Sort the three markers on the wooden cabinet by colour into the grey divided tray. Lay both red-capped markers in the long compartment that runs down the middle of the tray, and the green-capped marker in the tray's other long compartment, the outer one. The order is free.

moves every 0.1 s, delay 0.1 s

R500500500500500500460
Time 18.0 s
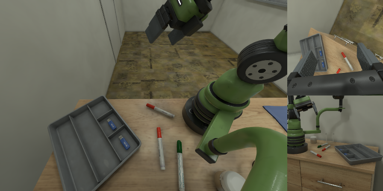C551 R508531329445578530575530559094

R499506498499499498460
R498515495497497495460
R496530490495494490500
R494546485493491484500
R492560480493488481500
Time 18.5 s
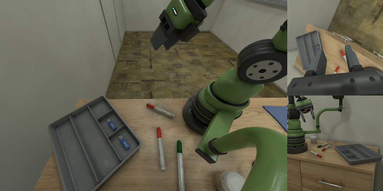C551 R507540326451584524574526562045

R491569477495484479500
R491569476498483482500
R492564477500483486500
R493558477503484490500
R493554478504484493500
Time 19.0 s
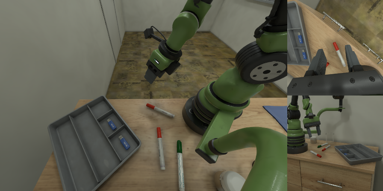C551 R504564319468594513565512575045

R495550480505485495500
R497545482506487497500
R498537485506489498500
R499528489505492499500
R500518493503494500500
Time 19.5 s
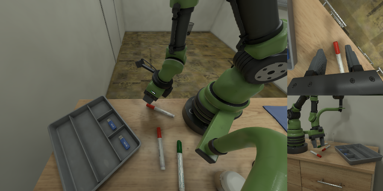C551 R502583311472595515550502586045

hold
hold
hold
hold
R500501500
R502507499
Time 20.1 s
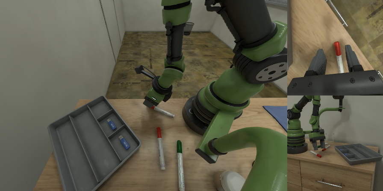C551 R502586310471594515547500588045

R505514499
R508522498
R510526497
R510526497
R509522497
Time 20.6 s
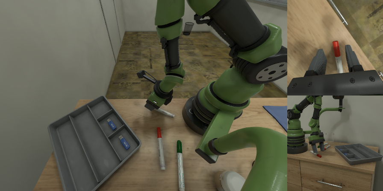C551 R504594309471594515547500588045

R506516498
R504509499
R502505499
hold
hold
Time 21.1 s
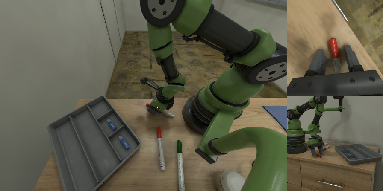C551 R506599308471594515547500588045

R500500500500500500460
R500500500500500500460
R500500500500500500460
R500500500500500500478
hold
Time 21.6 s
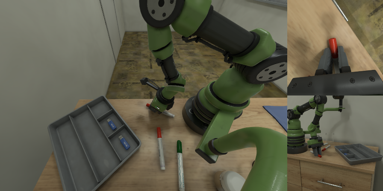C551 R506599308471594515547500588016

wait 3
R498495501
R496490501
R491482501499500500500
R484476499498500500500
R470472492495499502500
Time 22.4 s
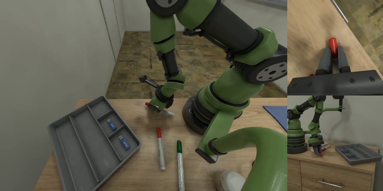C551 R504594308471595514547501588016

R456472482491499504500
R445474473489498504500
R440478468489499504500
R439482465490501502500
R441486464492503500500
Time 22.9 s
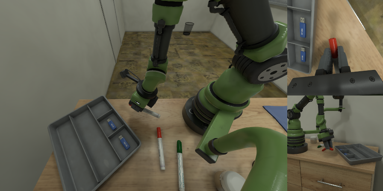C551 R483585298467594501546515588016

R448491466494505499500
R455495468496506498500
R460498468499506497500
R461501467502506495500
R461503467505506495500
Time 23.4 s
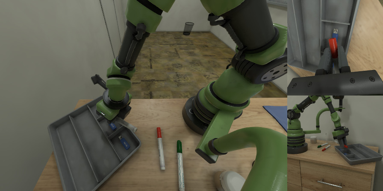C551 R464582285471596499553517583016

R464504467508508495500
R468505468510509497500
R473505471511509499500
R479504475510508501500
R485503481509507502500
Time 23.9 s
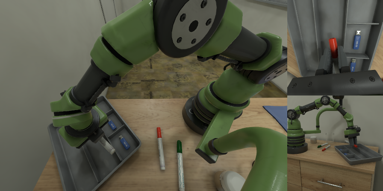C551 R451584273476596515562503578016

R491502486506506502500
hold
hold
R499500499
hold
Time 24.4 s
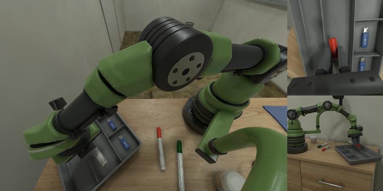C551 R449584269475595521566500575016

hold
R500507500500499500500
R501514499
R501523499
R501527499500499500500
R501527500
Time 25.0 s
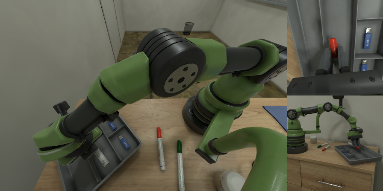C551 R449589269475595521565500576016

R501524500
R500518500
R500513500
hold
R500504500500500500510
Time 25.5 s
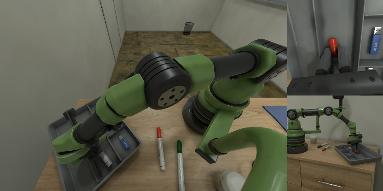C551 R449597269475595521565500576016

R500501500500500500507
R500501500
hold
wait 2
R500495500
R500490500
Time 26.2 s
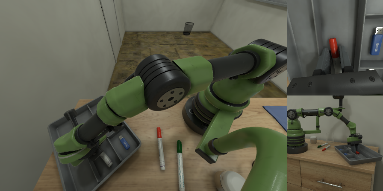C551 R449598269475595521565500576023

R500481500
R500474501500501500500
R502469505497505501500
R504467509493509502500
R511474514488515505500
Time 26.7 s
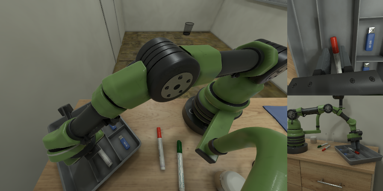C551 R449589270475595520567502574023

R518483515486518507523
R526491512485519507500
R534495507486517507500
R542496501485515505500
R548497496484514503500
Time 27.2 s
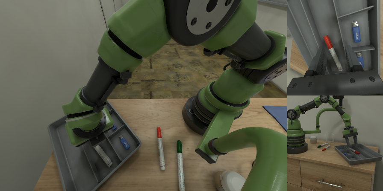C551 R458583274469595508581522554046

R555498491481515499500
R559500488480516496500
R560502487480515493500
R559504487481514490500
R562507486481513486500
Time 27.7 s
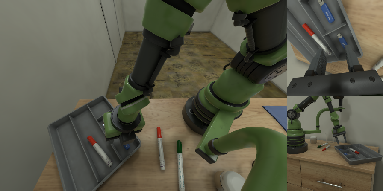C551 R480582271470595490590531529046

R566509484480513482500
R565510485482512479500
R560510487484510478500
R549508489487507480500
R537506492490505483500
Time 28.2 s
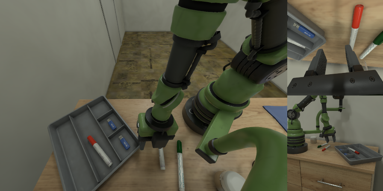C551 R504585265490595469599512507046

R524504495494503489500
hold
R505502499499501497500
hold
hold
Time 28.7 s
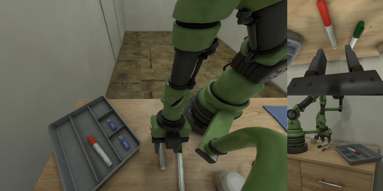C551 R512586263501593462600500502046

hold
R499507501
R498514501
R497522501500501500500
R496527501
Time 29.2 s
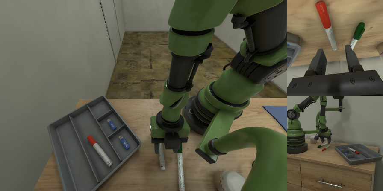C551 R512589263501593462600500502046

R497526501
R498522501
R499515500
R499509500
R499505500
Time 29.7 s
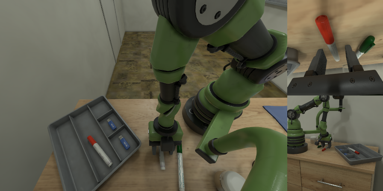C551 R511598264501593462600500501046

hold
hold
R500500500500500500460
R500500500500500500460
R500500500500500500465
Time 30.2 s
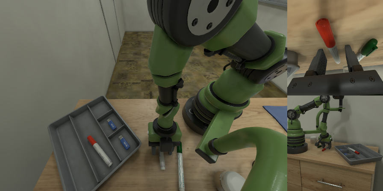C551 R511599264501593462600500501024

hold
hold
hold
R500495500
R500489500500501500500
R497480500501503500500
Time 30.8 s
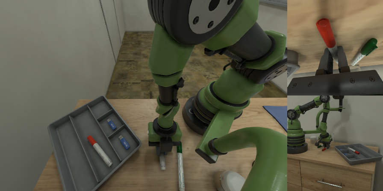C551 R511597264500593462600500501015

R492473500501508501500
R479469502502518502500
R467468504503529503500
R458472506504537503500
R453477508504541504500
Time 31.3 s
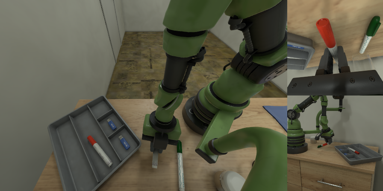C551 R502586265488594467596503473015

R449484510503542503500
R447490511503543503500
R446495513503543502500
R446498514503544502500
R446501516502544502500
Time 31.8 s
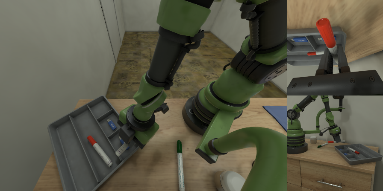C551 R481582269470594485564508424015

R446502516501545502500
R446502517500545502500
R448502517499546502500
R450501517498545503500
R453501517497545503500
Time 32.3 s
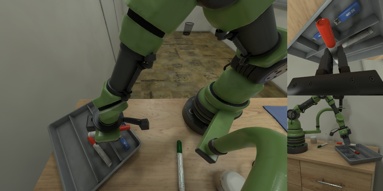C551 R459583276466594506505509401015

R456501517495544504500
R459501517494543504500
R463502516493539505500
R469503515494534505500
R476503512495526505500
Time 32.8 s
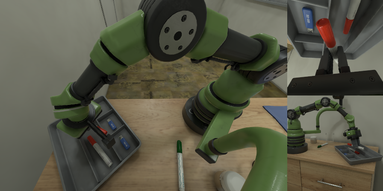C551 R444583282468593518453501412015

R483502509496519504500
hold
hold
R499501501
hold
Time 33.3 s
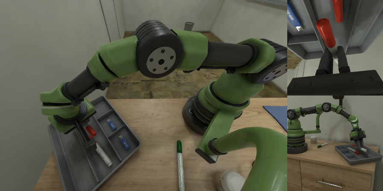C551 R439584285468593521435495424015

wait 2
R499507500500501500500
R499514500
R499522500
R499527500
R499527500
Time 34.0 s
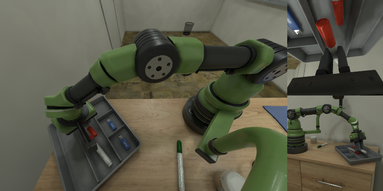C551 R438587285469593521435495424015

R499524500
R500518500
R500513500
hold
R500504500500500500510
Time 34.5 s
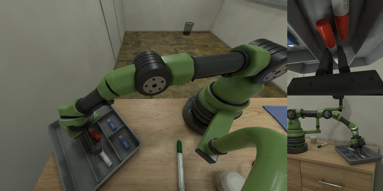C551 R438597285468592521435495424015

R500502500500500500508
hold
hold
hold
hold
R500495500
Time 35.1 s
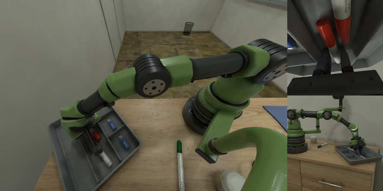C551 R438598285468592521435495424023

R500490500
R500482500
R501475500500499499500
R504469499502494499500
R509468497504487497500
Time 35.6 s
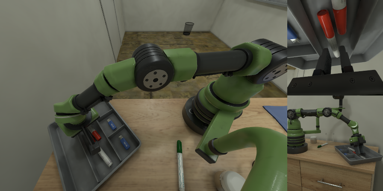C551 R438591285468593521435495424023

R516475495506478496500
R522483494508471495512
R528491494508466495500
R532494493508464495500
R536496493506462495500
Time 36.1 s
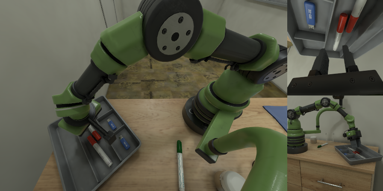C551 R447583283466592517471507405035

R538498492505462496500
R541499492503462497500
R544500491501461497500
R548500491500461497500
R550501491499460497500
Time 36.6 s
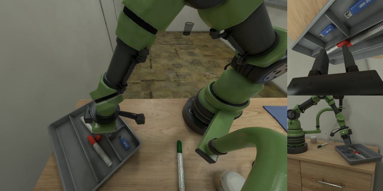C551 R464582280464593502525512404035

R554503490497459497500
R558506489496457497500
R561508488494457497500
R562510488493456497500
R562511487491456496500
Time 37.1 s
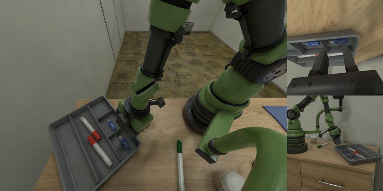C551 R487584275474594478576506435035

R563511487489456496500
R564510486486457496500
R563509486484459496500
R559507487482462497500
R554505488482467497500
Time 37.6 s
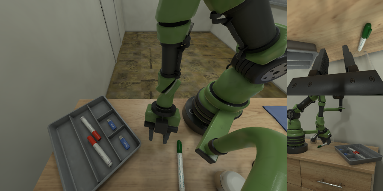C551 R512587270499588452599495489035

R544502491484474497500
R532501493488482498500
R519501496493489499500
hold
hold
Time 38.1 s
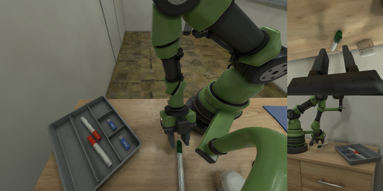C551 R524588267514579440599493515035

hold
R500500500
hold
R501502498
R503507496502501500500
R505514493503501500500
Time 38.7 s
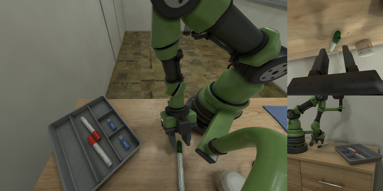C551 R525589267515579441598493516035

R508519491505501500500
R508520491505501501500
R508518492505501501500
R506514494504501501500
R504509496
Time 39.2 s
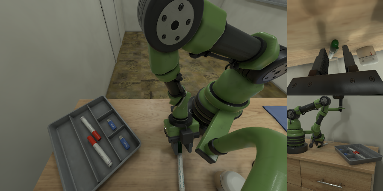C551 R528596263514583446599493514035

R502505498
R501502499501500500500
hold
hold
R500500500500500500465
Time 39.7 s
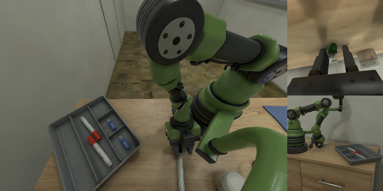C551 R529597263513584447599493514035

hold
hold
hold
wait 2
R498496502499500500500
R496491504
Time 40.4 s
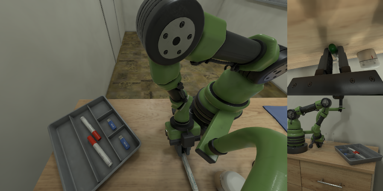C551 R529597263513584447599493514016

R491483506498502500500
R483477509498505501500
R468473513502512505500
R453473516508520508500
R444474517512528511500
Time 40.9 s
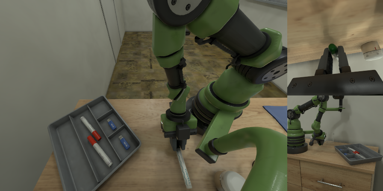C551 R519588267504585447600497503016

R440475516513534512500
R441477515512539511500
R444480513510541509500
R447483512507543507500
R451487510505543505500
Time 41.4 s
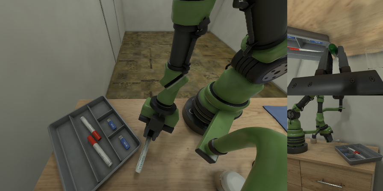C551 R496580273470590469587513453016

R454492510502543504500
R455497508500543503500
R457501507496542502500
R458504505494541501500
R458507502491540501500
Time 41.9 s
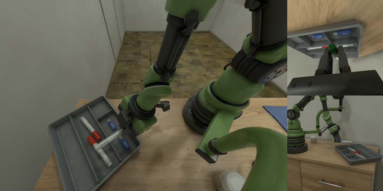C551 R477578277455589492545515412016

R458508500489539502500
R457508498487537504500
R456507497486536505500
R454506496485535507500
R453505495485535509500
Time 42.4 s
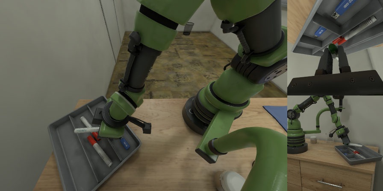C551 R461581277450586502498501400016

R453504494486534510500
R454502492487533511500
R457501488487532510500
R461500484488530509500
R468500482488527506500
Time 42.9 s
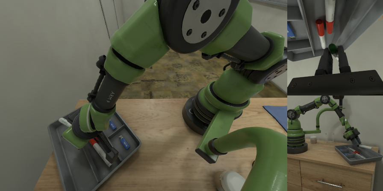C551 R443582274441580512454479414016

R475500481490523504500
R483500483492517502500
R490501486494512501500
R495501491
R498501495498503500500
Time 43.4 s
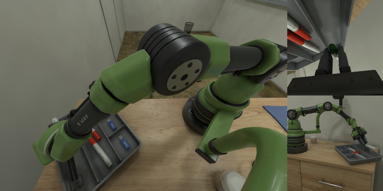C551 R434581267441579519434467433016

hold
hold
hold
hold
R499507499
R498514497500499500500
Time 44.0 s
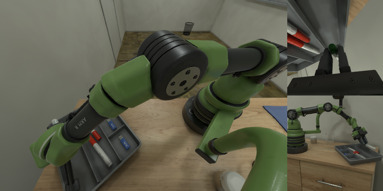C551 R434581267441579519433466434016

R497522495
R496527494
R495527494
R495524495
R497518496
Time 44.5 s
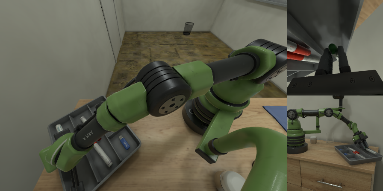C551 R432592265441579518433466433016

R498513497
hold
R499504499500499500510
R499502500500499500507
hold
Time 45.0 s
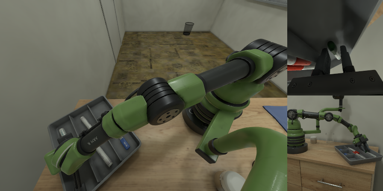C551 R431595264441579518434466433025

hold
hold
hold
R501496501
R502491501
R503483503
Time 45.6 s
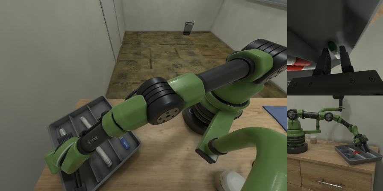C551 R431594264441579518434466433023

R505477505
R506469509499501500500
R508463514499502499500
R512461527497506497500
R517462540496510494540
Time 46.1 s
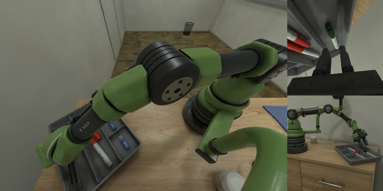C551 R434582269442580518433466435023

R521466547496513492540
R523471547498513490540
R521478538499511491540
R517485528499509493524
R510492517
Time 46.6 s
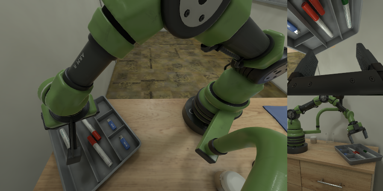C551 R442570285454586523420471448094

R505496509
hold
hold
hold
hold
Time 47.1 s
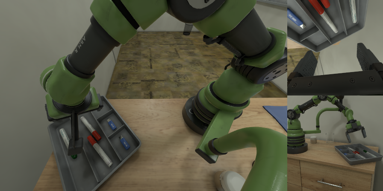C551 R444569287456587524418473450094

hold
hold
hold
hold
hold
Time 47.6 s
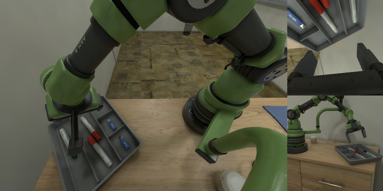C551 R444569287456587524418473450094

hold
hold
hold
hold
hold
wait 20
done
